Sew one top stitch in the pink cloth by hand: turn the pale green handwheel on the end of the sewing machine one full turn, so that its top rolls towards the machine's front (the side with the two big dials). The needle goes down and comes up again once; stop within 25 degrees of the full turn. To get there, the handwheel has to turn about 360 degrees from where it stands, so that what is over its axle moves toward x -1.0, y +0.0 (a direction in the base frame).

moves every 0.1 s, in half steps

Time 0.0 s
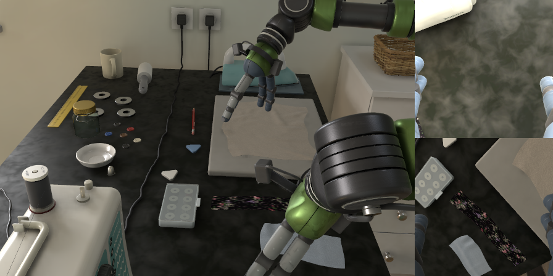C530 R527609470479598499565515574126t500425646i512574647m488574647e635548466 L526609356463592511546508588126t500575645i512426647m488426647e623547349

R503498500t500501500i500499500m500499500 L503498500
R493494485497502500500t500509500i500491500m500491500
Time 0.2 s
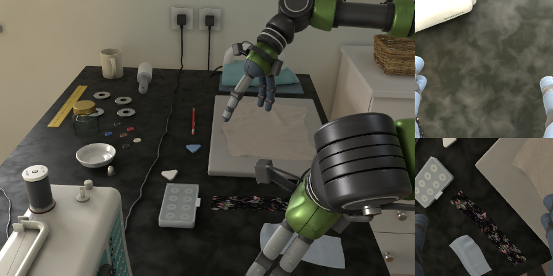C530 R527609470479598499565515574126t500425646i512573647m488573647e635548466 L526609356463592511546507588126t500575645i512426647m488426647e623547349

R479486463493504501500t500512500i500488500m500488500
R461478433489506502500t500511500i500489500m500489500
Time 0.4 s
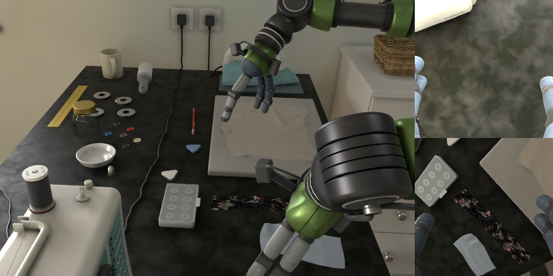C530 R525608467479598497566516573112t500435646i512564647m488564647e634548466 L526609356463592511546508588126t500575645i512426647m488426647e624547349

R447470411485508505500t500510499i500490499m500490499
R438464398484508503500t500511500i500489500m500489500
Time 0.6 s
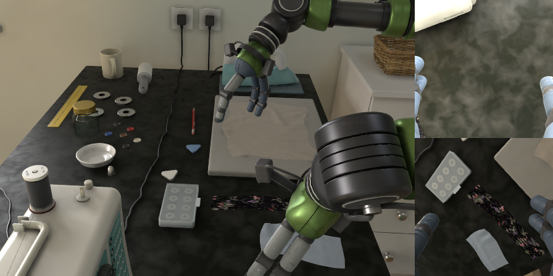C530 R520605459478597494568520571101t500440646i512558647m488558647e631547465 L526609356463592511546508588126t500575645i512426647m488426647e624547349

R436462392483508504500t500511500i500489500m500489500
R436460392483508504500t500504500i500497500m500497500
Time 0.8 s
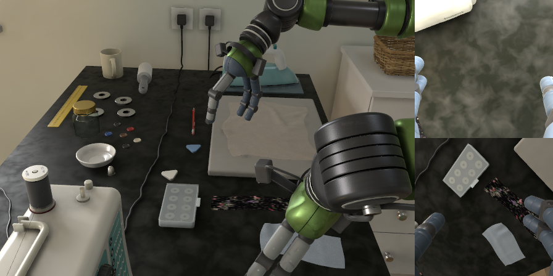C530 R514602449477597490569524568088t500447646i512552647m488552647e627546464 L526609356463592511546507588126t500575645i512426647m488426647e624547349

R436460392483510504500t500515500i500489500m500489500
R436460392481510503500t500502500i500499500m500499500
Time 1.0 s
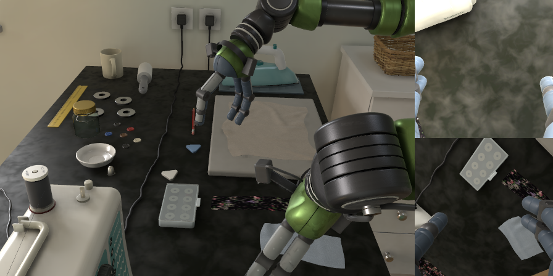C530 R509599440476596485571528565079t500452646i512548647m488548647e623545462 L526609356463592511546508588126t500575645i512426647m488426647e624547349

R436460392481510503500t500515499i500488500m500488500
R436460392480508504500t500497500i500501500m500501500
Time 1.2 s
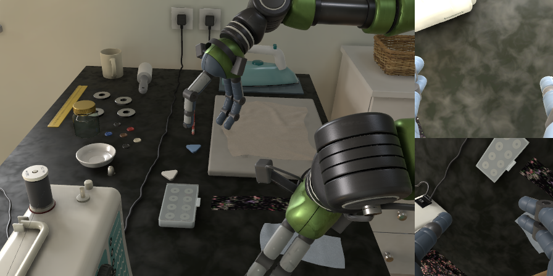C530 R503596431475595481573532561071t500457646i512545647m488545647e618543460 L526609356463592511546508588126t500575645i512426647m488426647e624547349

R436462392481510506500
R436462392481510506500t500493500
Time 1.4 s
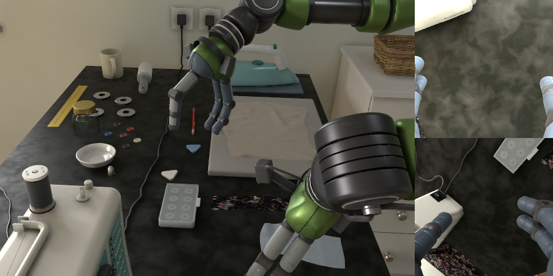C530 R498592421473593476574536557077t500453646i512547647m488547647e613541458 L526609356463592511546507588126t500575645i512426647m488426647e624547349

R436464392481510506500
R437466390480510504500
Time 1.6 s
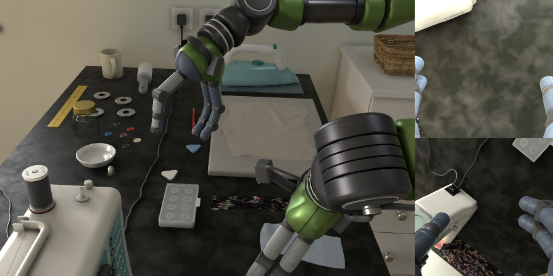C530 R492590412471592472575540553079t500451646i512548647m488548647e607539454 L526609356463592511546507588126t500575645i512426647m488426647e624547349

R437468390480510504500
R442472397480510504500
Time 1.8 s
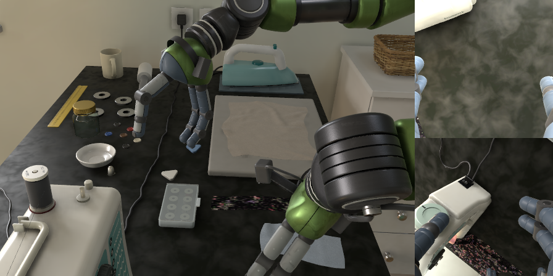C530 R486587402470590468576543548080t500451646i512548647m488548647e602535451 L526609356463592511546507588126t500575645i512426647m488426647e624547349

R450478408480510504500
R468486435
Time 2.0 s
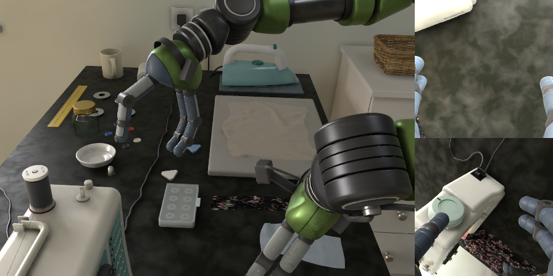C530 R482585394468587463577547543080t500451646i512548647m488548647e597531447 L526609356463592511546507588126t500575645i512426647m488426647e624547349

R484490466491504502500
R496494490
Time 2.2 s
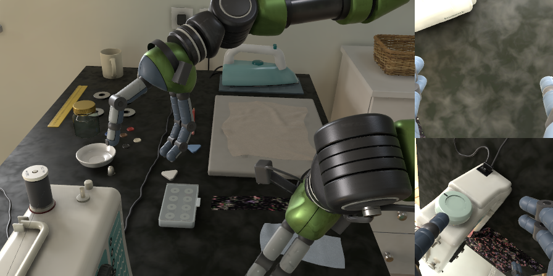C530 R480585391467587462578548541080t500451646i512548647m488548647e594529445 L526609356463592511546507588126t500575645i512426647m488426647e624547349

R501496502498502501500
hold
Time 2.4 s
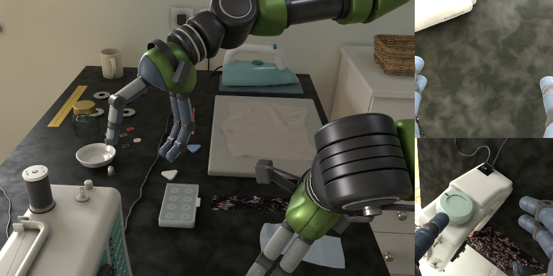C530 R480585391467586462578548541080t500451646i512548647m488548647e594528445 L526609356463592511546507588126t500575645i512426647m488426647e624547349

hold
hold
L500500500
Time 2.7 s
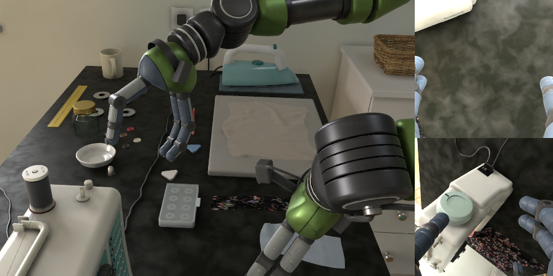C530 R480585391467586462578548541080t500451646i512548647m488548647e594529445 L526609356463592511546507588126t500575645i512426647m488426647e624547349

R504496502e497504500 L501506502e494506500
Re500514500 L501512502e496512498
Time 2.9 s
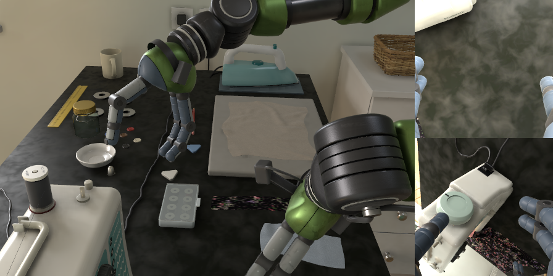C530 R480585391467586462578548541080t500451646i512548647m488548647e594529445 L526609356463592511546507588126t500575645i512426647m488426647e624547349

R504496502e501524502 L503520503e497522500
Re501530502 L503526500e497530500
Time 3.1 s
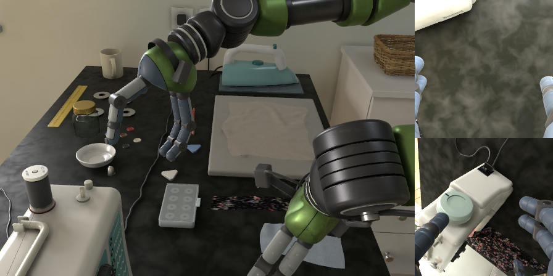C530 R480585391466586462578548541080t500451646i512548647m488548647e595531445 L526610356463592511546507588126t500575645i512426647m488426647e624549349

R503496500e500538500 L503532500e497536500
Re500542500 L503538500e497542500
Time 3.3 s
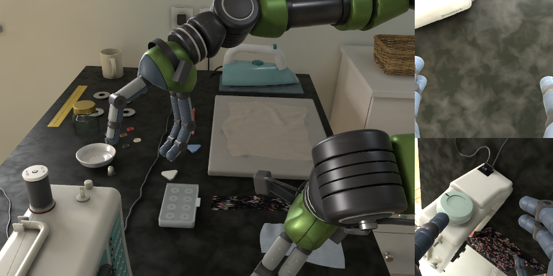C530 R480585391466586462578548541080t500451646i512548647m488548647e595534445 L526614356463592511546507588126t500575645i512426647m488426647e624552349

Re500548500 L501544502e497546500
Re498550501 L501548502e497550500
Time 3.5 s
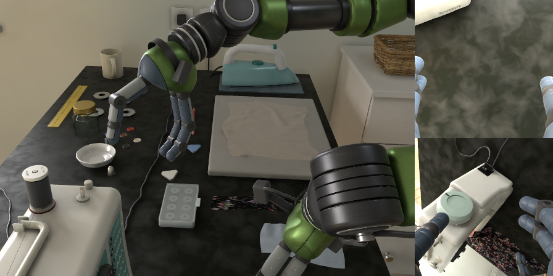C530 R480585391467586462578548541080t500451646i512548647m488548647e595538445 L526617356463592511546507588126t500575645i512426647m488426647e624556349

Re497552500 L501550502e497552500
Re497550500 L501552502e497552500
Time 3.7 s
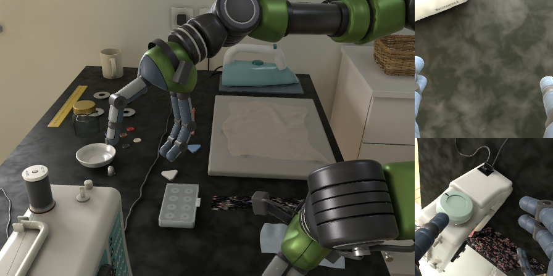C530 R480585391467586462578548541080t500451646i512548647m488548647e596543445 L526622356463592511546507588126t500575645i512426647m488426647e624560349

Re494548500 L501552502e497552500
Re494548500 L501550502e497552500
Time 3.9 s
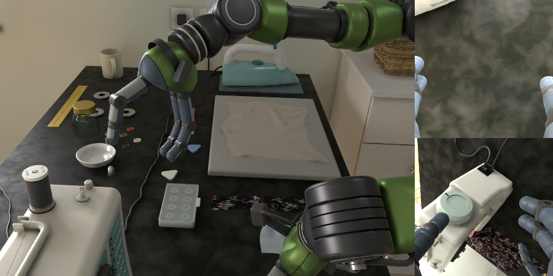C530 R480585391466586462578548541080t500451646i512548647m488548647e596547445 L526627356463592511546507588126t500575645i512426647m488426647e624564349

Re493546498 L501546502e497550500
Re492542499 L503542500e497548500
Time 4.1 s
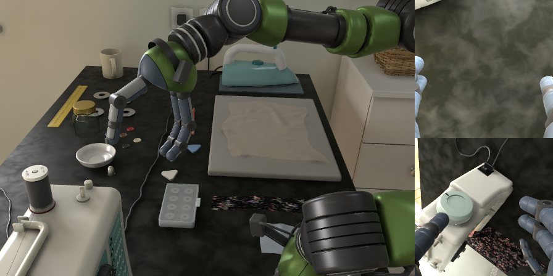C530 R480585391467586462578548541080t500451646i512548647m488548647e595552445 L526631356463592511546507588126t500575645i512426647m488426647e624569349

R501498502e492536499 L503538500e497542500
Re492530499 L503534500e497534500
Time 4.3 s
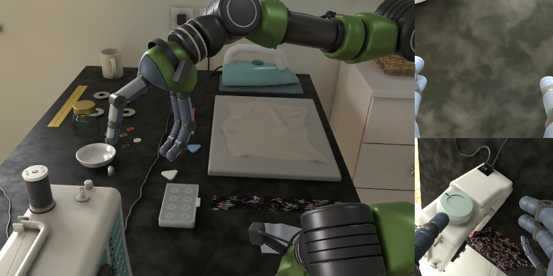C530 R480585391466586462578548541080t500451646i512548647m488548647e595555445 L526634356463592511546507588126t500575645i512426647m488426647e624573349

Re493522498 L501528502e497526500
R504500502 L501520502e497520500
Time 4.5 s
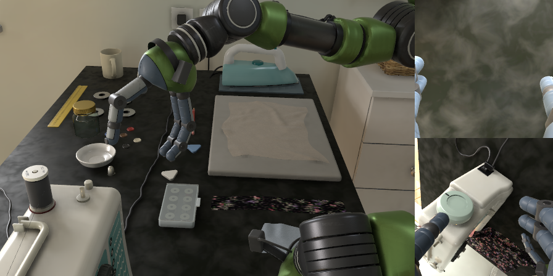C530 R480585391467586462578548541080t500451646i512548647m488548647e595558445 L526637356463592511546507588126t500575645i512426647m488426647e624576349

hold
hold
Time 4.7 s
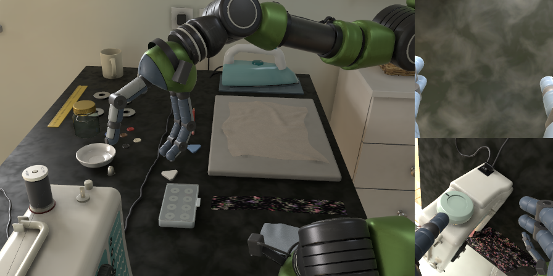C530 R480585391466586462578548541080t500451646i512548647m488548647e595559445 L526638356463592511546507588126t500575645i512426647m488426647e624577349

hold
L504500502
hold
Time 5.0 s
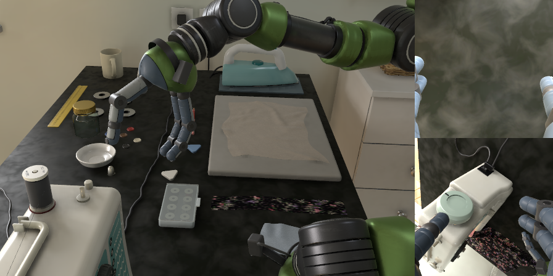C530 R480585391466586462578548541080t500451646i512548647m488548647e595559445 L526638356463592511546507588126t500575645i512426647m488426647e624577349

hold
hold
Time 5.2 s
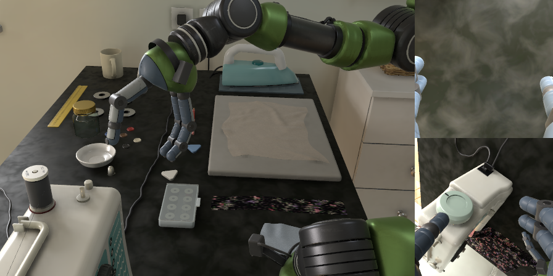C530 R480585391466586462578548541080t500451646i512548647m488548647e595559445 L526639356463592511546507588126t500575645i512426647m488426647e624577349

R488520486
R477542470
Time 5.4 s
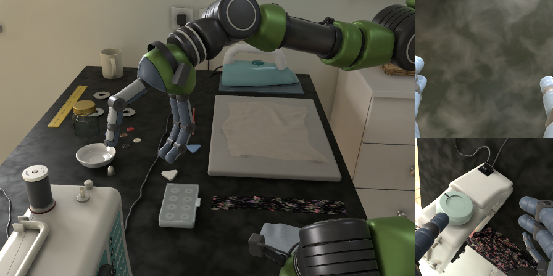C530 R479586390467586462578548541080t500451646i512548647m488548647e594559445 L526639356463592511546507588126t500575645i512426647m488426647e624577349

R466558458
R466558455
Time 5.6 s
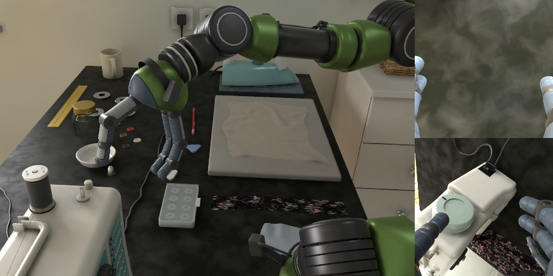C530 R476592386467586462578548541080t500451646i512548647m488548647e591556443 L526639356463592511546507588126t500575645i512426647m488426647e624577349

R476542460
R488524465
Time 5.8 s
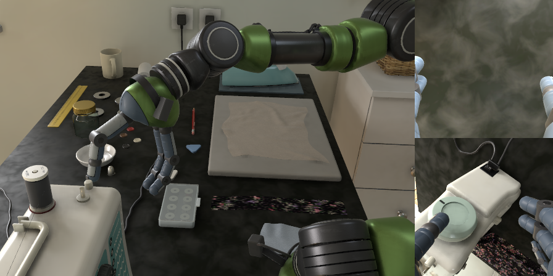C530 R474596382467586462578548541080t500451646i512548647m488548647e588552440 L526639356463592511546507588126t500575645i512426647m488426647e624577349

R498508473 L501498502
R503500476
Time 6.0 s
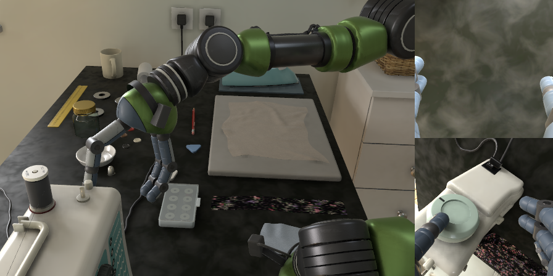C530 R473597380467586462578548541080t500451646i512548647m488548647e587551439 L526639356463592511546507588126t500575645i512426647m488426647e624577349

R511498482
R521500485500498500500
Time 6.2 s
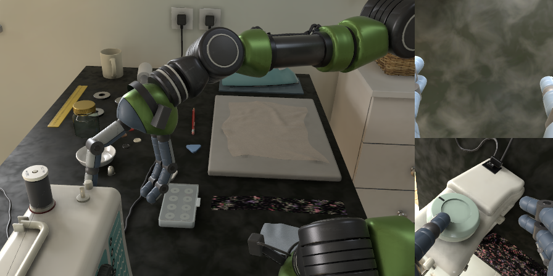C530 R474596379466586462578548540078t500452646i512548647m488548647e587551438 L526639356463592511546508588126t500575645i512426647m488426647e624577349

R532506485
R539514487t500498500
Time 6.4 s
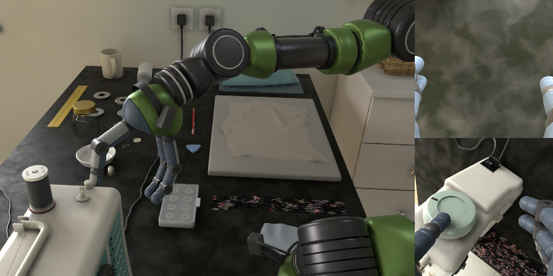C530 R475596379466586462578549540078t500453645i512548647m488548647e589552438 L526639357463592511546508588126t500575645i512426647m488426647e623577349

R539526484
R532534485t500497500
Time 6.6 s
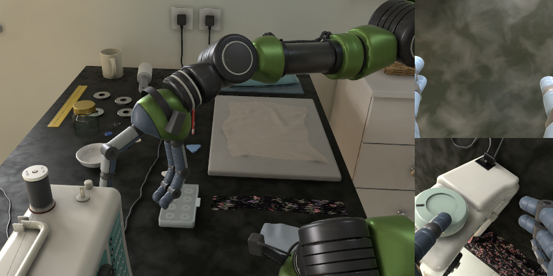C530 R479599379466586462578549540076t500454645i512548647m488548647e592555439 L526639356463592511546508588126t500575645i512426647m488426647e624577349

R521540487t500496500
R509542489t500494500 L501500502
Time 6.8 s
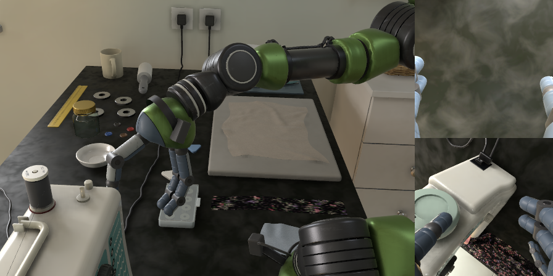C530 R480602379466586462578549540076t500455645i512548647m488548647e593556439 L526639356463592511546508588126t500575645i512426647m488426647e624577349

R496540490t500493500
R485536492t500493500
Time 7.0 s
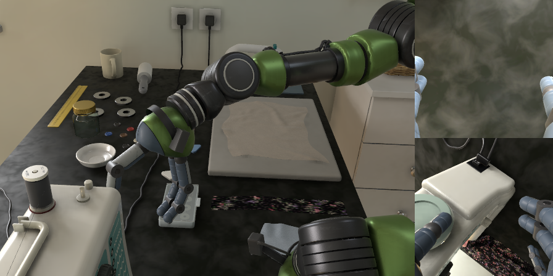C530 R479606379466586462578549540076t500454645i512548647m488548647e592555439 L526639357463592511546508588126t500575645i512426647m488426647e624577349

R475526490t500492500
R468518491
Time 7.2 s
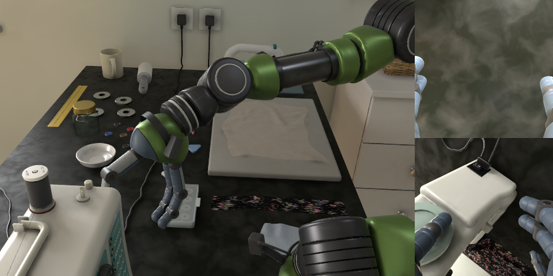C530 R477608379466586462578549540077t500454645i512548647m488548647e590553438 L526639357463592511546508588126t500575645i512426647m488426647e624577349

R465504490t500491500 L500500497
R464492492
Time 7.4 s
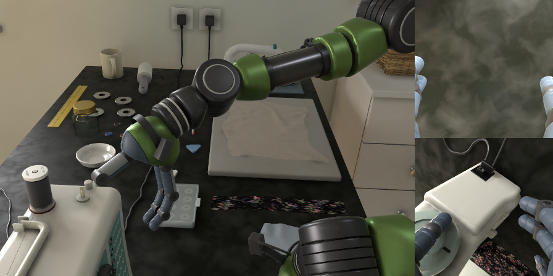C530 R473609379466586462578549540077t500454645i512548647m488548647e585548437 L526639357463592511546508588126t500575645i512426647m488426647e624577349

R468480491t500490500
R474468491t500489500
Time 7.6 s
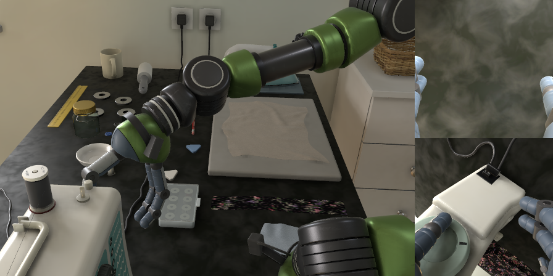C530 R470608379466586462578548540077t500454646i512548647m488548647e581543436 L526639356463592511546508588126t500575645i512426647m488426647e623577349

R485458489
R495452488t500488500
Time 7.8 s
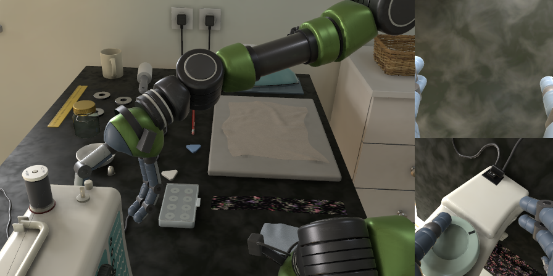C530 R468605380466586462578548540077t500453646i512548647m488548647e579540436 L526639356463592511546508588126t500575645i512426647m488426647e623577349

R509450487t500488499
R522452486
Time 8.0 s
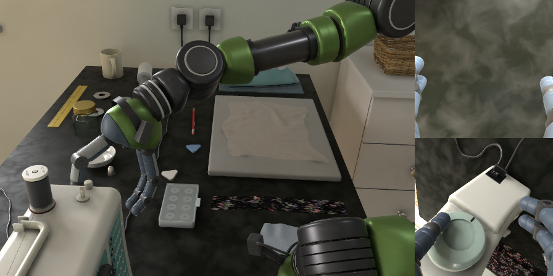C530 R468602380466586463578548539079t500451646i512548647m488548647e579541436 L526639356463592511546508588126t500575645i512426647m488426647e624577349

R537458484t500489499
R544466483t500490499
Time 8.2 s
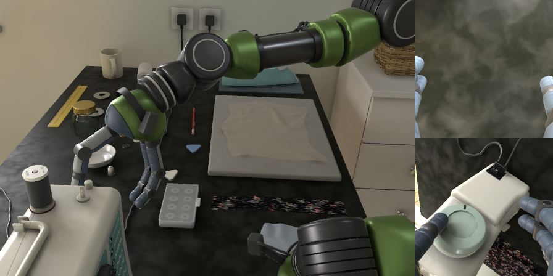C530 R470598380466586463578548539082t500449646i512548647m488548647e583545437 L526639357463592511546508588126t500575645i512426647m488426647e624577349

R545478482t500491499 L503498497
R540488482
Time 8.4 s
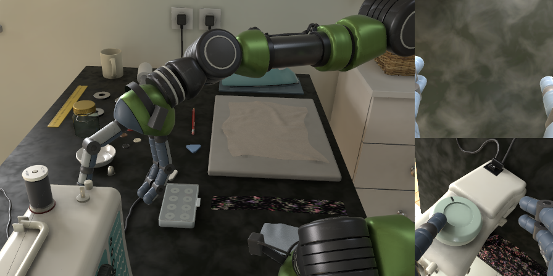C530 R472597380465586463578549539083t500448646i512548647m488548647e586550438 L526639357463592511546508588126t500575645i512426647m488426647e624577349

R528494484t500494499
Rt500495499
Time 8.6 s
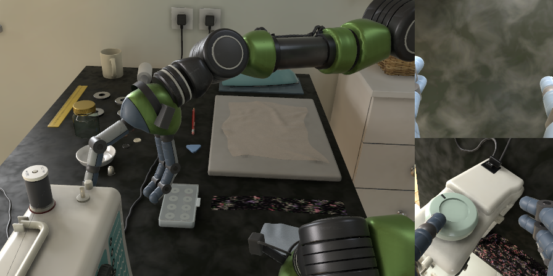C530 R475596380465586462578549539084t500447645i512548647m488548647e589552438 L526639356463592511546508588126t500575645i512426647m488426647e624577349

Rt500496499
hold
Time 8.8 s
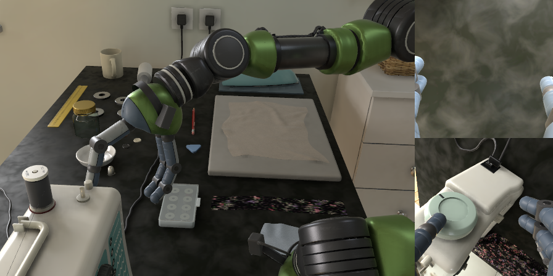C530 R475596380465586462578549539083t500448645i512548647m488548647e589552438 L526639356463592511546508588126t500575645i512426647m488426647e624577349

Rt500497500
R508500485t500497500
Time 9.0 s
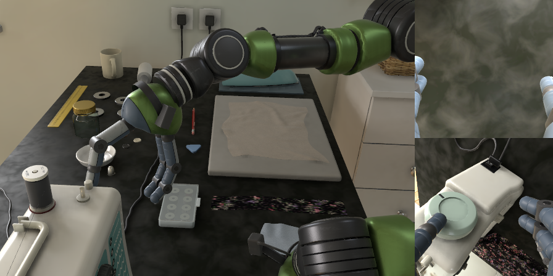C530 R475596380465586462578549539082t500448645i512548647m488548647e589552438 L526639356463592511546508588126t500575645i512426647m488426647e624577349

Rt500498500
R508500485
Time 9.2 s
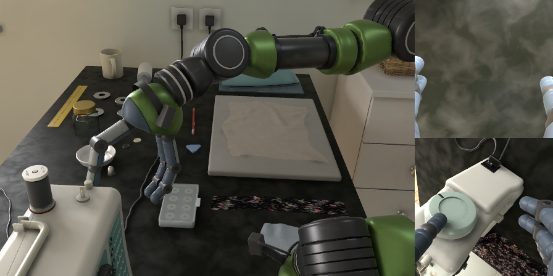C530 R475596380465586462578549539082t500448645i512548647m488548647e589552438 L526639356463592511546508588126t500575645i512426647m488426647e624577349

Rt500498500
R508500493t500498501
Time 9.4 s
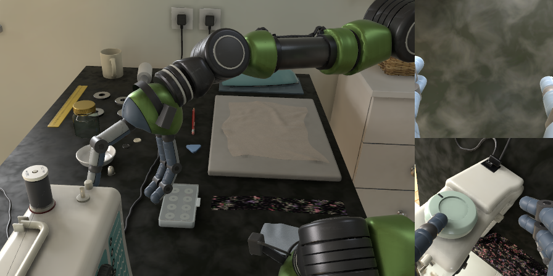C530 R475596380465586462578549539081t500449645i512548647m488548647e589552438 L526639356463592511546508588126t500575645i512426647m488426647e624577349

R507500505t500498501
R512494524t500498501
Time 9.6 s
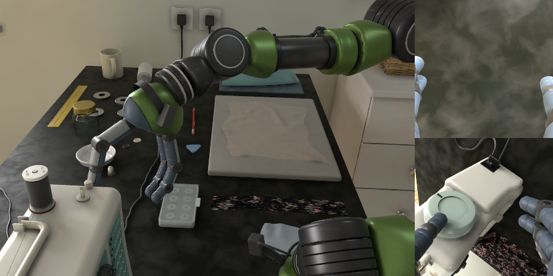C530 R475596380466586462578549540083t500448646i512548647m488548647e589553439 L526639356463592511546508588126t500575645i512426647m488426647e624577349

R518484545t500499500
R530466572t500502500
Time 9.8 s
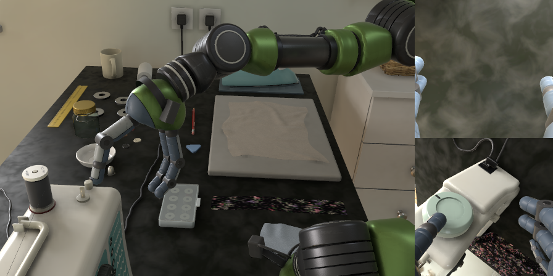C530 R477595383466586462577548541083t500448646i512548647m488548647e590554440 L526639355463592512546507589126t500575645i512426647m488426647e624577349

R544452594t500503500
R559448602
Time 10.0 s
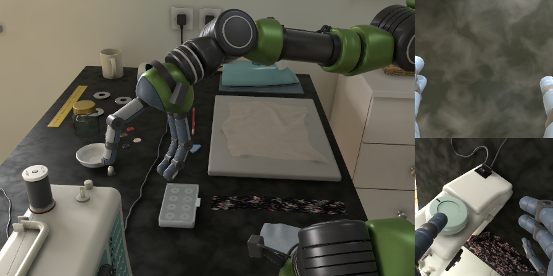C530 R480591391466586462577548541081t500449646i512548647m488548647e594559444 L526639356463592512546507588126t500575645i512426647m488426647e624577349

R572452602t500502500
R574464586
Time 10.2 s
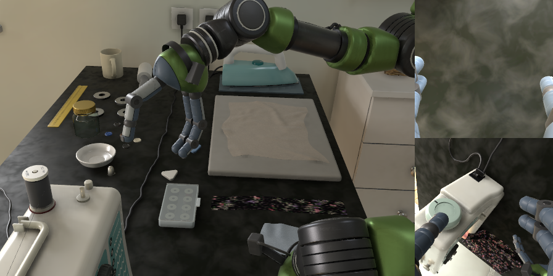C530 R486587400466586462577548541080t500450646i512548647m488548647e600563449 L526639357463592511546507588126t500575645i512426647m488426647e624577349

R567474566 L503500497
R549486542
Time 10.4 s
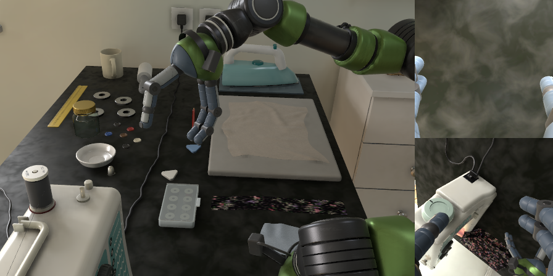C530 R492585406466586462577548541080t500451646i512548647m488548647e605567452 L526639356463592511546507588126t500575645i512426647m488426647e624577349

R527492522
hold
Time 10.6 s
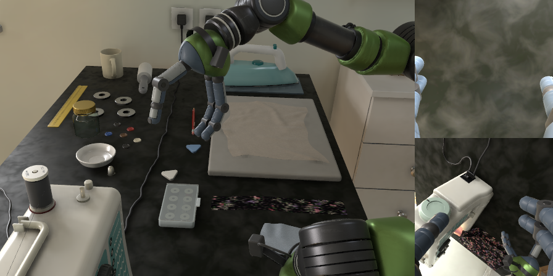C530 R494584407467586462577548541080t500451646i512548647m488548647e608568453 L526639356463592511546507588126t500575645i512426647m488426647e624577349

hold
hold
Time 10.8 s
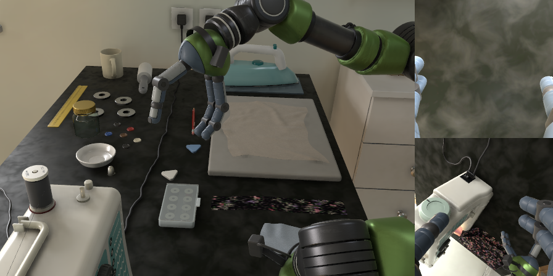C530 R494584407467586462577548541080t500451646i512548647m488548647e608569453 L526639356463592511546507588126t500575645i512426647m488426647e624577349

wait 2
R504498502
R504496502
hold
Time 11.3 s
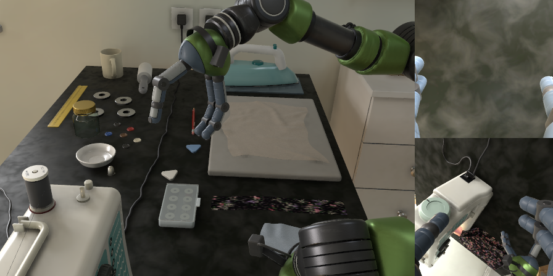C530 R494584408467586462577548541080t500451646i512548647m488548647e608569453 L526639356463592511546507588126t500575645i512426647m488426647e624577349

hold
hold
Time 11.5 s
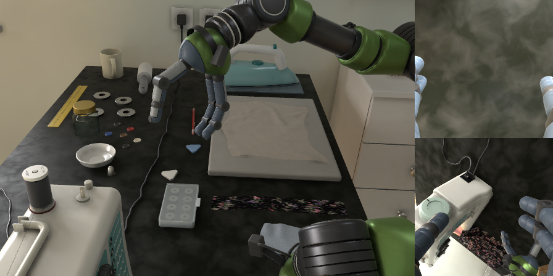C530 R494584408467586462577548541080t500451646i512548647m488548647e608569453 L526639356463592511546507588126t500575645i512426647m488426647e624577349

hold
hold
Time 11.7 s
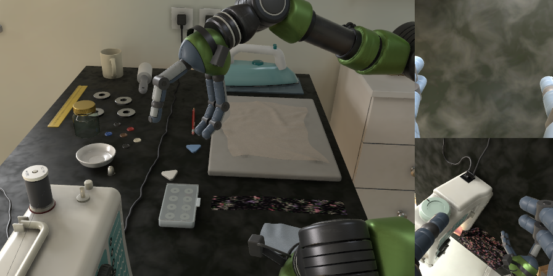C530 R494584408467586462577548541080t500451646i512548647m488548647e608569453 L526639356463592511546507588126t500575645i512426647m488426647e624577349

hold
hold
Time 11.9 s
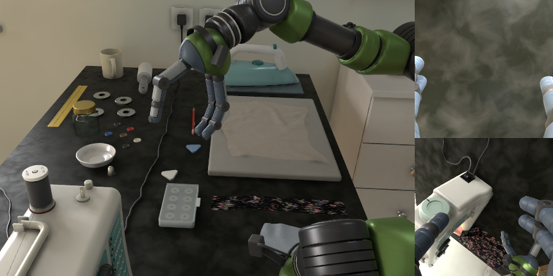C530 R494584408467586462577548541080t500451646i512548647m488548647e608569453 L526639356463592511546507588126t500575645i512426647m488426647e624577349

hold
hold
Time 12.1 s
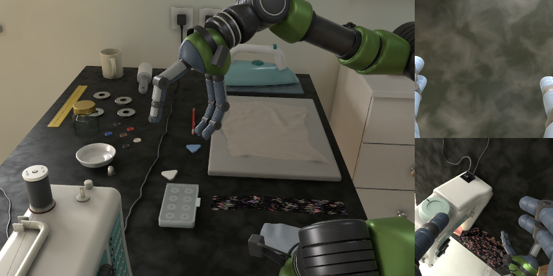C530 R494584408467586462577548541080t500451646i512548647m488548647e608569453 L526639356463592511546507588126t500575645i512426647m488426647e624577349

done
